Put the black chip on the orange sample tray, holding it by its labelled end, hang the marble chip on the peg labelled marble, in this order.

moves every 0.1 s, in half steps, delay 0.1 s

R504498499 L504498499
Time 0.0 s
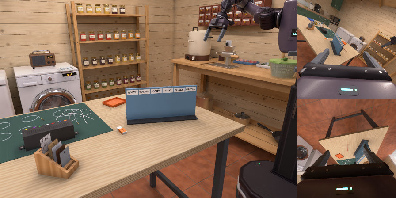C520 R591527576461590480545500411110e665470647 L640540460406507532527461588110e765565470

B503498500
B511493500
B522486500
B532479500
L486504501 B541473500
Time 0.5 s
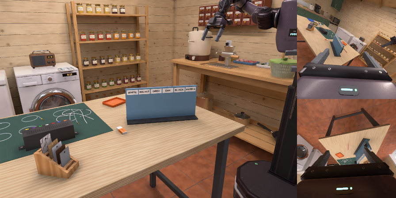C520 R585526575461590480545500411110e659470646 L634539459406507532527461588110e759565470

B547469500
B551467500
B552466500
B551466500
B548469500
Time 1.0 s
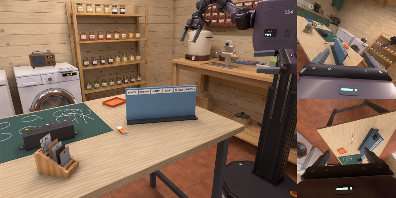C520 R554527574462590480545500411110e628470645 L603540458406507532527461588110e728565468

B543472500
B535477500
B525483500
B515490500
hold
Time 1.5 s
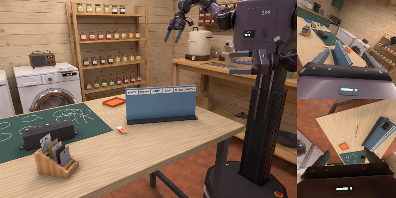C520 R527528573462590480545499411110e603470644 L576540457406508532527461588110e703565468

hold
hold
hold
hold
hold
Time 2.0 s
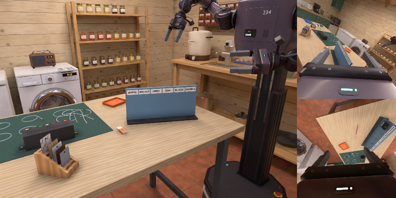C520 R528527573461590480545500411110e601470644 L577540457406507532527461588110e701565467

hold
hold
R506496501 L508498500
hold
R503502495500498500497
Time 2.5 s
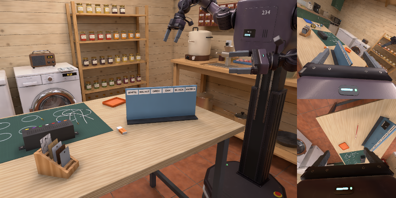C520 R528527573461590480545500411110e601470644 L577540457406507532527461588110e701565467

R505516485498492498500
R509532472498482498500
R514546457496472499491 L502498500
R518560444493466497486
R518570433489462498500
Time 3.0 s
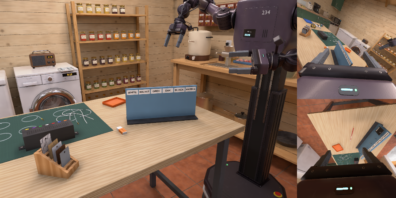C520 R529534567466590474556497417101e598472644 L576540457406507532527461588110e701565467

R521578429490458500492
R523580426488456502500
R521578427486456503492
R521578429484458503500
R523578428485458505492
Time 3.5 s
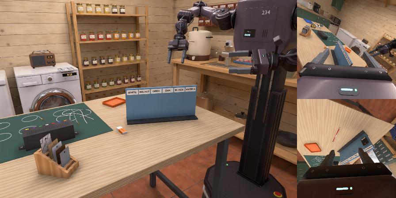C520 R534555548481587454583490446077e585478642 L576540457406507532527461588110e701565467

R521576429483458507500
R521576427481458510497
R521578429481460510500
R521578429480462510500
R519574431478464512500
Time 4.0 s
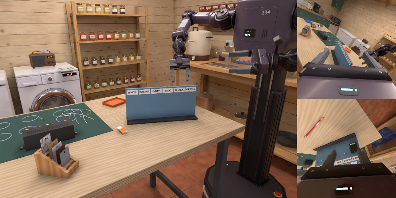C520 R540579526500576435599490488066e567491635 L576540457406507532527461588110e701565467

R519566437480466512500
R517552450483474509500
R514538465487482507500
R508524478491488506500
R506516487494492503500
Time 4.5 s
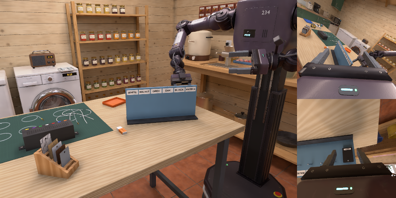C520 R544594512512565425599499514066e557508626 L576540457406507532527461588110e701565467

R505506493
hold
R502498500
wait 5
R504498499
hold
hold
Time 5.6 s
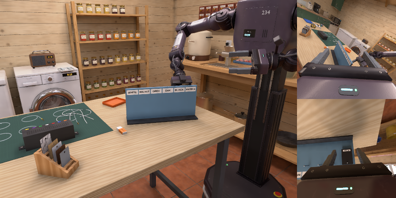C520 R545596511513564424599499516066e556511625 L576540457406507532527461588110e701565467

R505506483500500502495
R505514464500500502491
R508518456
R508516458500500502489
R507512464
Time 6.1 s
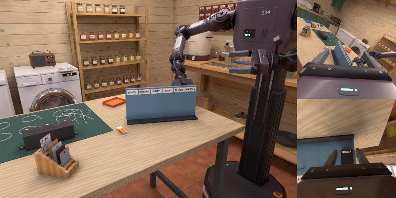C520 R545599504513564424599500516059e554516621 L576540457406507532527461588110e701565467

R507508472500500500500
R505504485
hold
hold
R502498502500500500480
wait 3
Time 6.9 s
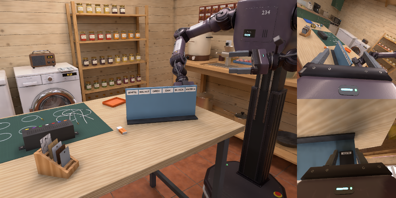C520 R546601498512564425599500516055e553521616 L576540457406507532527461588110e701565467

hold
hold
hold
hold
R500496512
R499496525
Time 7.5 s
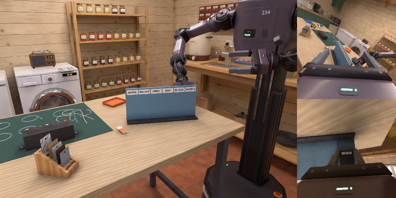C520 R546601498512564425599500516044e553521616 L576540457406507532527461588110e701565467

R497494535
R493492540500502500500
R482490544502512491500
R470486544506526480500
R459486532509538472500
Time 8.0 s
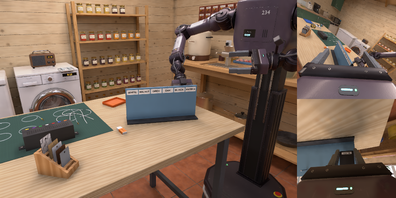C520 R544599508511565425599498512044e555515622 L576540457406507532527461588110e701565467

R451488522510548468500
R448492516510552466500
R448492516508554466500
R448492516506554468500
R448492516506556468500
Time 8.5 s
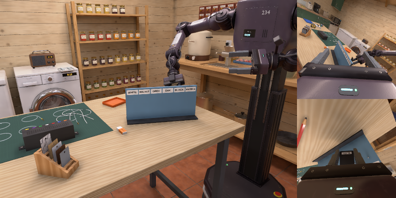C520 R530597514499570428589469468044e557511625 L576540457406507532527461588110e701565467

R450492516504556467500
R450492516500556469500
R450494516498556470500
R450496516498558470500e493498493
R450496516497558472500
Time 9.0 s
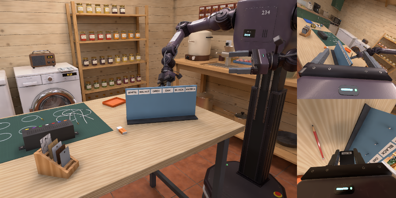C520 R517595518486574434553450432044e556510625 L576540457406507532527461588110e701565467

R448494516495558473500
R450496518491558473500
R450496518491558475500
R448496516489558476500
R448498516488558478500
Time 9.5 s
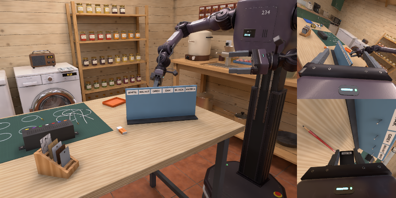C520 R501595523470577443490438422044e555511623 L576540457406507532527461588110e701565467

R450498518486560478500
R450498518484560479500
R450498516482558481500
R450500518480558481500
R450500518479558484500
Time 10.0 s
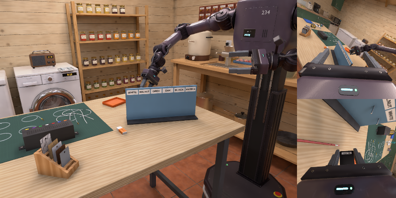C520 R486595527457577452439437452044e554514620 L576540457406507532527461588110e701565467

R450502518479558486500
R450502516477558486500
R450502518475558486500
R452502517473558489500
R452502517474558491500e491522475
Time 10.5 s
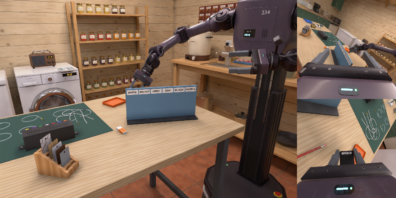C520 R471596532446575463418444507044e552520616 L576540457406507532527461588110e701565468

R450502518472558491500e491522473
R448502518470556493500
R450504518468554494500
R452506517467554496500
R452506517465556499500
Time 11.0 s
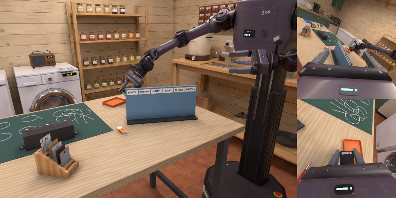C520 R456597536435572475432461562044e551527610 L576540457406507532527461588110e701565468

R452506517465554501500
R456504517467550500500
R462506513470544502500
R471504510478532502500
R483500507486520503500
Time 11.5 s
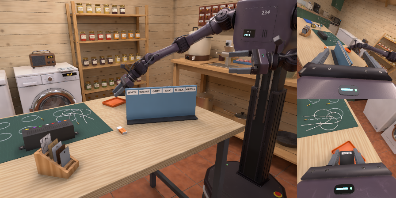C520 R443600541427567487471488595044e551535601 L576540457406507532527461588110e701565467

R491498504490512502500
R493498505490510502500
R493498503492510502500
R494500503494510501500
R496498501496506501500
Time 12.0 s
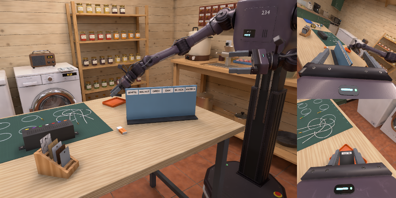C520 R439601542425565490484498599044e551537597 L576540457406507532527461588110e701565468

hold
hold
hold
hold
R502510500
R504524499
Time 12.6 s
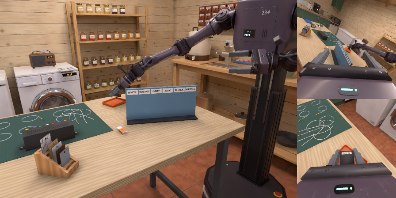C520 R438601542424565491488500599044e551538596 L576540457406507532527461588110e701565468

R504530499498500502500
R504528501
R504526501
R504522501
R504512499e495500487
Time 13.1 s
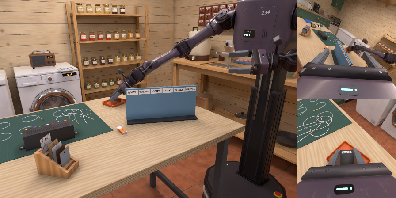C520 R438609543424564490488500599044e552540593 L576540457406507532527461588110e701565468

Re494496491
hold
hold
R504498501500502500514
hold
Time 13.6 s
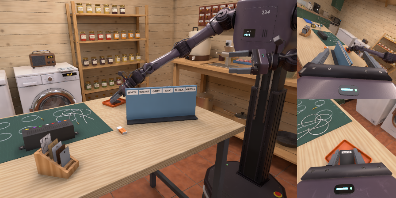C520 R438611543424564491488500599044e551540592 L576540457406507532527461588110e701565468

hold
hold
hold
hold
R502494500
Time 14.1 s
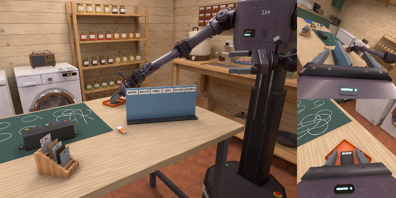C520 R438611543424564491489500599058e551540592 L576540457406507532527461588110e701565468

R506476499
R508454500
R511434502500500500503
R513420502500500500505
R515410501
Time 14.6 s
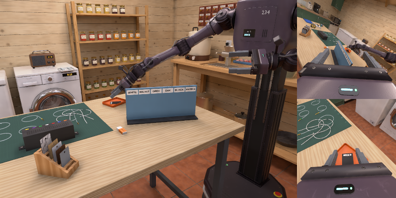C520 R440600543424564491489500599058e552538597 L576540457406507532527461588110e701565468

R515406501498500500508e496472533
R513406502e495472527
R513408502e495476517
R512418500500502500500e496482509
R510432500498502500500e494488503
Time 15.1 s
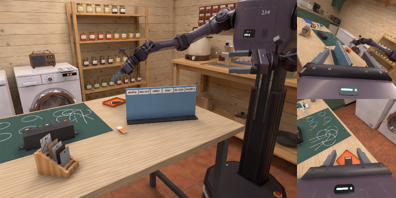C520 R443578543424564491489501599066e552531606 L576540457406507532527461588110e701565468

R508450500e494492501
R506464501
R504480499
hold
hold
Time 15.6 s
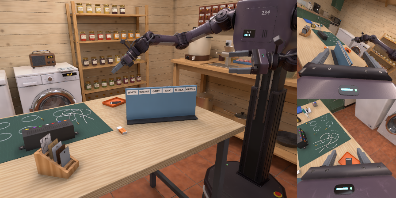C520 R444566543423564491490502599066e551528608 L576540457406507532527461588110e701565467

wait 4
R506498499
hold
hold
R502496500
hold
B500505496
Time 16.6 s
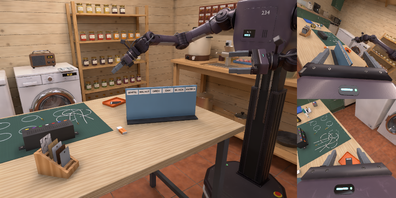C520 R444566543423564491490502599066e551529608 L576540457406507532527461588110e701565467

B499514489
B499524481
B499534475
B498542469
B498549463
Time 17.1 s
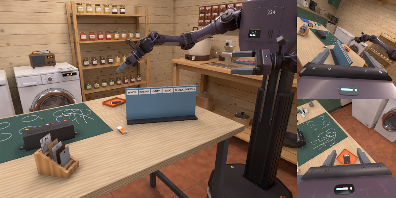C520 R452566547423564496496502600066e560529605 L578540453408507538533461586110e704565458

B499556457
B499561453
B499564450
B499566449
B499568449
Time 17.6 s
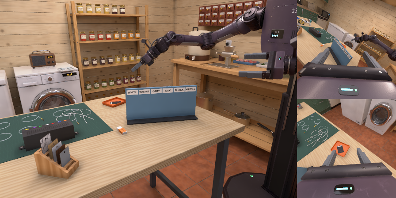C520 R475566556423564509514502599066e591529595 L583540441416507554547461579110e707565425

B498567449
B498564450
B499560454
B499555458
B499549462
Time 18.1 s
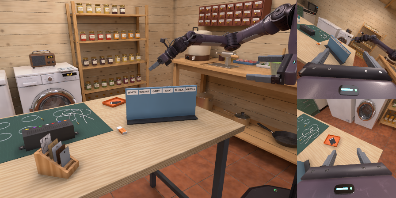C520 R502566560426564523532502595066e623529577 L587539427427507568561461569110e705565388

B499541468
B499533475
B499523482
B499514489
hold
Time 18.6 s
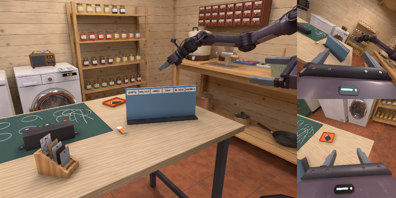C520 R516565560429564531541502591066e640529563 L587540419435507575568461562110e700565367

B504503499
B510506499
B517512497
B522517496
B528521495
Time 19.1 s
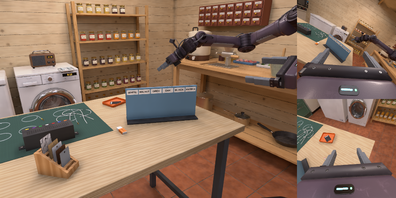C520 R512566559429564531542502591066e637529560 L582539417435507576568461562110e695565362

B534524494
B539527493
B542530492
B546533491
B549535491
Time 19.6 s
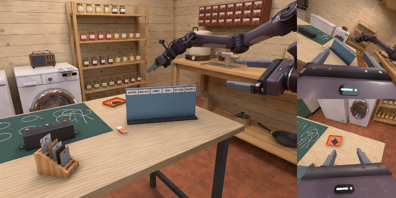C520 R496566546430564533544502590066e622529545 L562540403437507578570461560110e676565347

B552536491
B553537491
B554538490
B554538490
B554538490
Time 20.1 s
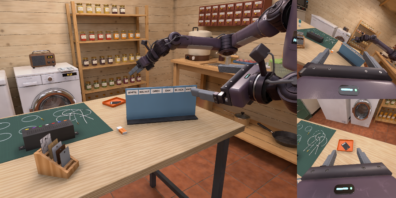C520 R472566531432564536548502588066e599529526 L533540385440507580572461557110e645565325

B552537490
B550535491
B547533492
B543531492
B539528493
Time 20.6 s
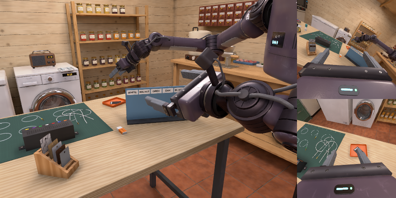C520 R449566516433564538551502586066e576528507 L505540369443507582574461555110e615565305

B535524494
B530521495
B524517495
B518513496
B512509498
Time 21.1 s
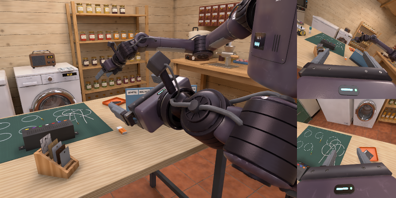C520 R435566508434564540553502585066e561528496 L488540359445507583575461553110e595565293

hold
hold
hold
hold
hold
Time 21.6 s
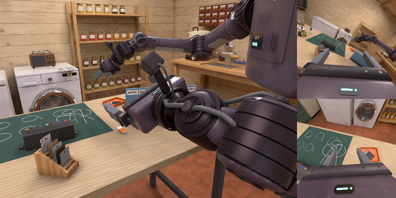C520 R434566507434564540553502585066e558528494 L487539358445507583575461553110e592565290

hold
hold
hold
hold
hold
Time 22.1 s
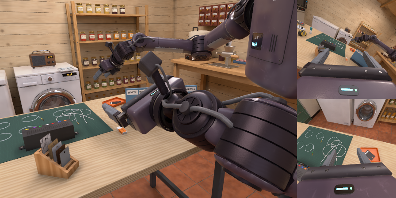C520 R434566507434564540553502585066e558529493 L486540358445507583575461553110e591565290

R501498484
R498502466500498500500
R495504444500494500500
R495504430500494500500
R493506412500494500500
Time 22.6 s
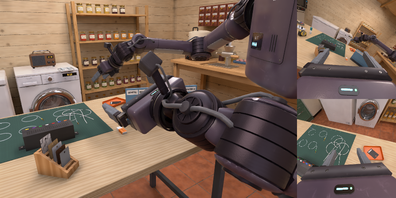C520 R433567499433564538550502586066e557530492 L486540358445507583575461553110e591565290

R491508400502492498500
R490508396502492500500
R490508394500492500500e470516473
R490508394500490500500
R490508396500490500500
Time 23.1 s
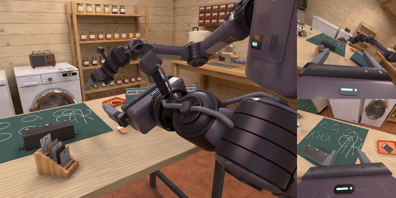C520 R431569474431564534545501589066e552536486 L486540358445507583575461553110e591565290

R492510396500492500500
R490508396500492500500
R490508396500492500500
R490510396502492500500e458504461
R490508396502490500500e458500461
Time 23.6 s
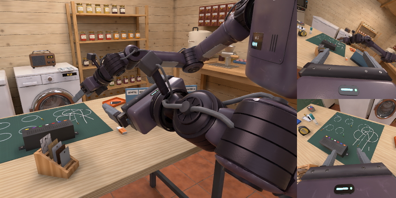C520 R428572446429564528537501593066e543540476 L486540358445507583575461553110e591565290

R491508398500490500500e461502457
R493508398500492500500e460500451
R492510396500492500500e460498449
R490510396500492500500e459496445
R491508400500492500500
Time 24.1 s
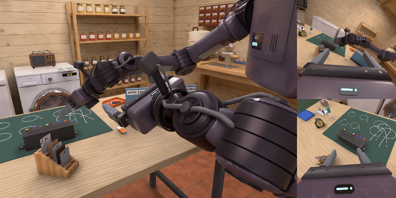C520 R425576414427564522529500596066e533540464 L486540358445507583575461553110e591565290

R492506406500492500500
R494508418500492500500
R497504440500494502500
R498502460500496502500
R499500474500496500500
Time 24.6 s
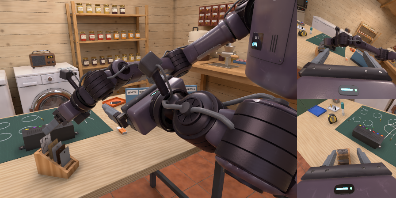C520 R423578392425564518523499597066e525539450 L486540358445507583575461553110e591565290

R500500480
R500500490
R502500498
hold
hold
hold
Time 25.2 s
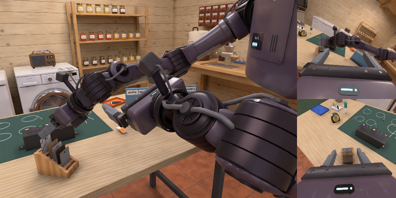C520 R422578388425564517522499598066e524539446 L486540358445507583575461553110e591565290

hold
R503498506
hold
hold
R495514505498500500494
R485530507498500500491
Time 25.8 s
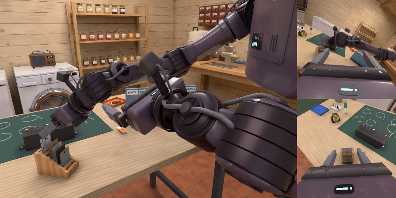C520 R422579389425564517522500598066e524539447 L486540358445507583575461553110e591565290

R481536506
R481532506500498500493
R485526507
R489518506
R494510503
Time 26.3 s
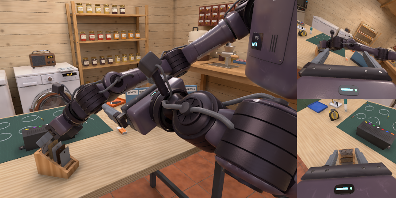C520 R417588390425565516521500598055e523539444 L486540358445507583575461553110e591565290

hold
hold
R504498501498500500480
hold
hold
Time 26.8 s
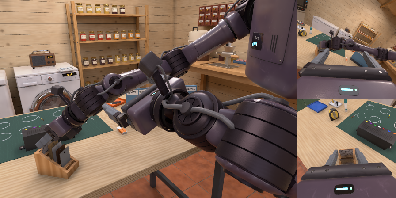C520 R416589390425565516521501598055e523539443 L486540358445507583575461553110e591565290

hold
hold
hold
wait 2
R502482502
R502466502e492488502
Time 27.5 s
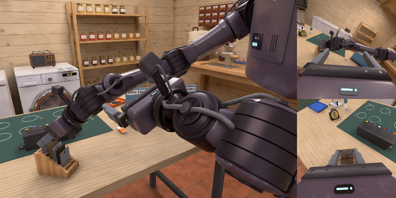C520 R416588390425565515521501598045e523539443 L486540358445507583575461553110e591565290

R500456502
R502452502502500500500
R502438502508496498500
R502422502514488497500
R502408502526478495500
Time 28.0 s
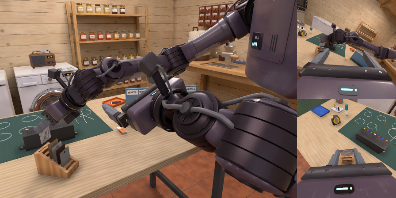C520 R416574390425564516518497598045e521536445 L486540358445507583575461553110e592565290

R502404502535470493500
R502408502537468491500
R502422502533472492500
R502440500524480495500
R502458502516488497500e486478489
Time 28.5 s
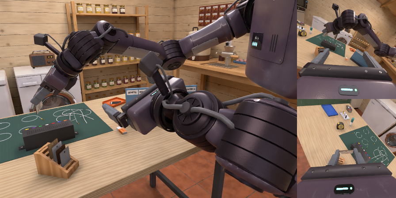C520 R416551390425564516491467594045e518531444 L486540358445507583575461553110e592565290

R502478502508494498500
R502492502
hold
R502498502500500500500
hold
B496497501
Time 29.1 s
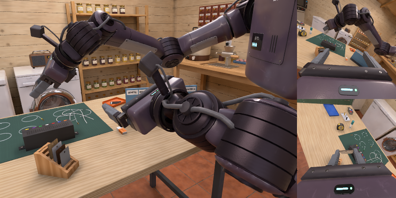C520 R416547390425564516487462592045e516528443 L486540358445507583575461553110e591565290

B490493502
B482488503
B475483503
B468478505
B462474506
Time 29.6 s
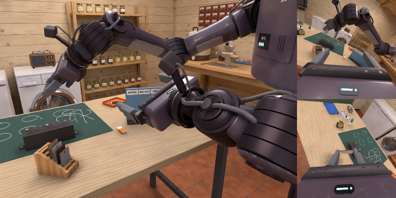C520 R425548394425564515486462591045e523528447 L495540362444507583575461554110e600565295

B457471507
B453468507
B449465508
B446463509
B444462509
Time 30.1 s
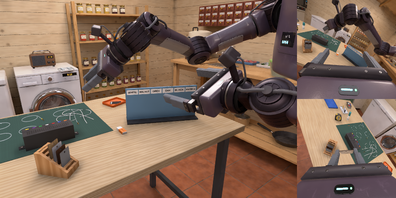C520 R450548406424564513484462591045e546528461 L521540376442507581573461556110e626565311

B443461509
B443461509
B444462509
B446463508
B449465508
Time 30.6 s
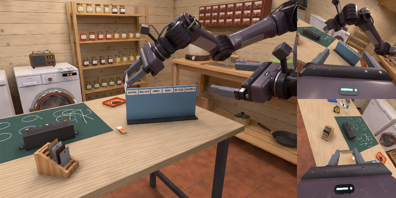C520 R478547420424564511481462591045e574528479 L550540393439507579571461558110e660565332

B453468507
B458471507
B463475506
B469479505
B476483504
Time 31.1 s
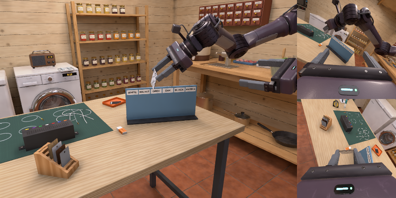C520 R502547434424564509478462590045e597528495 L575540408437507578570461560110e686566351

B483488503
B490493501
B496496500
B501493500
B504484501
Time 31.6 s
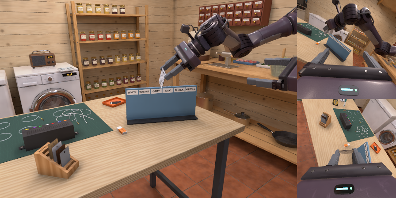C520 R510547439424564508478462590045e604528501 L583540414437507577569461561110e694566357

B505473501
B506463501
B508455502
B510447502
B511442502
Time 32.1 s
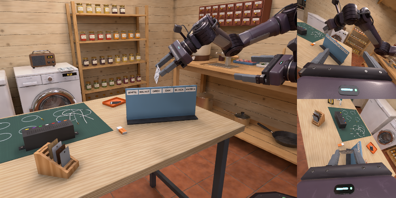C520 R505547456424564508477462590045e600528517 L578539432436507577569461561110e691566373

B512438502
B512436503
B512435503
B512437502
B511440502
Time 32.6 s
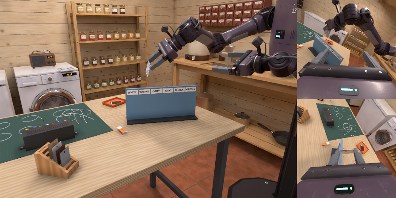C520 R496548488424564507476462589045e590528549 L569540464435507576568461562110e683566406

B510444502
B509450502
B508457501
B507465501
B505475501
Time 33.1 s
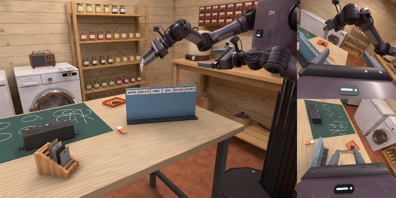C520 R488548515424564506476462589045e582528577 L561540492435507576568461562110e675565435

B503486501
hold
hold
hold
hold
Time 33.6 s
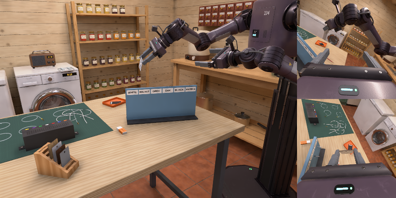C520 R487547518423564506475462589045e579528583 L560540495435507576568461562110e673565442

hold
hold
hold
hold
hold
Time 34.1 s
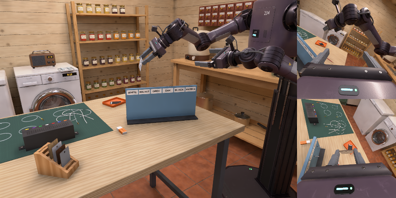C520 R487548519424564506476462589045e579528584 L560540496435507576568461562110e673566442

R516508499501492494500
R528520499502482487500
R544534498502472481500
R556544495502464477500
R568552493501456475500
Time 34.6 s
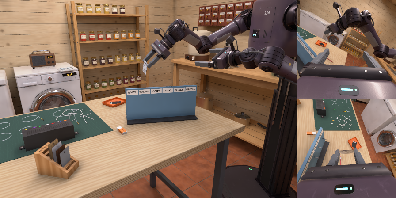C520 R494553518431572496458464583045e582533584 L560540496435507576568461562110e673565442

R574554492499450474500e520530506
R578556491497446474500
R578556491497446476500e511512526
R578556493494446479500e507498546
R578552493490444480500e505488558
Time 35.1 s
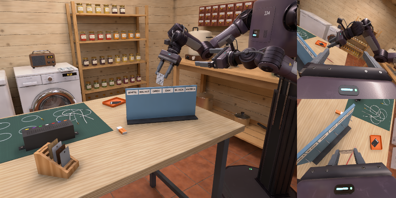C520 R512567516454584470421477556045e587541588 L560540496435507576568461562110e673566442

R580552493488442482500e505486558
R580552495487444484500e504484554
R580552495483444485500e505482550
R576548494479446488500e504480540
R567540487480456492500e500486522
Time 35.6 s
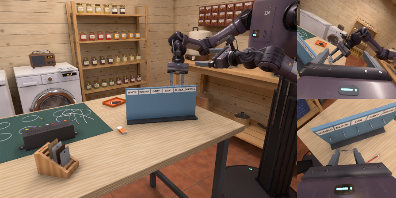C520 R535583514495583444400497505045e589538603 L560540496435507576568461562110e673566442

R553530480484466493500e500498502
R534518473491480496500
R515506471
R506500480
R503498493
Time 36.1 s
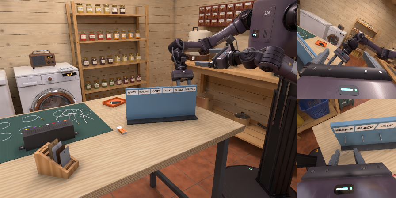C520 R544589508511577437401501483045e589538604 L560540496435507576568461562110e673566442

hold
R502498502
hold
hold
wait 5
R503498493
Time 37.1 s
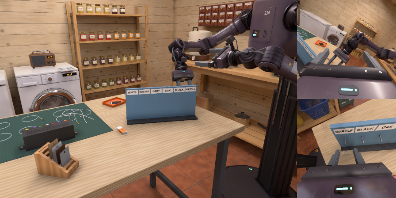C520 R545589507511577437401501484045e589538603 L560540496435507576568461562110e673566442

R506498487
R507498484
R505500485
R504500487
R504498489
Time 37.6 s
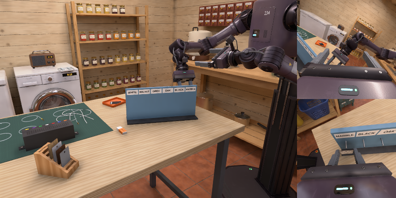C520 R545589503511577437401501483045e588538601 L560540496435507576568461562110e673566442

R504498489
R504498489
R504498487
R503498485
R504500491
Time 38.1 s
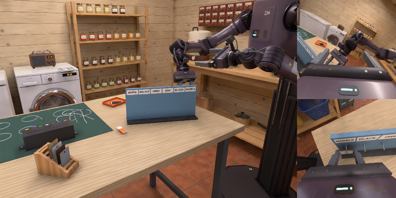C520 R546589500511577437401501484045e588538599 L560540496435507576568461562110e673566442

hold
hold
R502498502
R502498502500500500515
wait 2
R502498500
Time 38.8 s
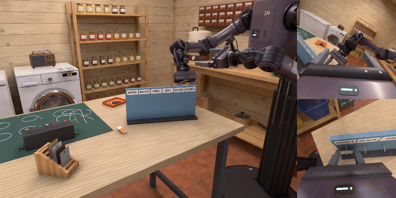C520 R546589499511577437401501484045e588538598 L560540496435507576568461562110e673566442

hold
hold
R501498506
R500496520
R498490541498500500506
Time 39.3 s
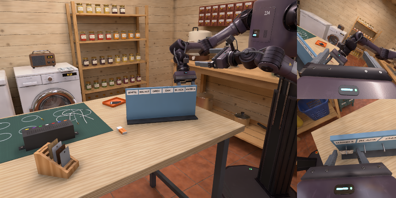C520 R546589500511577437401501484060e588538598 L560540496435507576568461562110e673566442

R493480558
R491470569500500500510e500466551
R492464567e494448556
R493466558e496448552
R496474544e497460535
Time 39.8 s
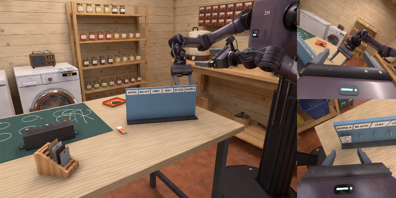C520 R544583514511577437401500484070e588532610 L560540496435507576568461562110e673565442

R498480531e500474522
R501488516
hold
hold
R502500500
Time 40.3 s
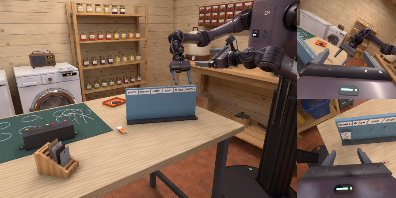C520 R543579521511577437401501484070e588526616 L560540496435507576568461562110e673565442

hold
hold
hold
R502500500
hold
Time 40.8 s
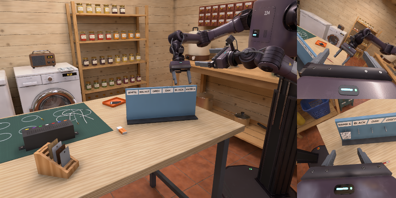C520 R542579521511577437401501484070e588526616 L560540496435507576568461562110e673565442

hold
hold
hold
hold
hold
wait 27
done
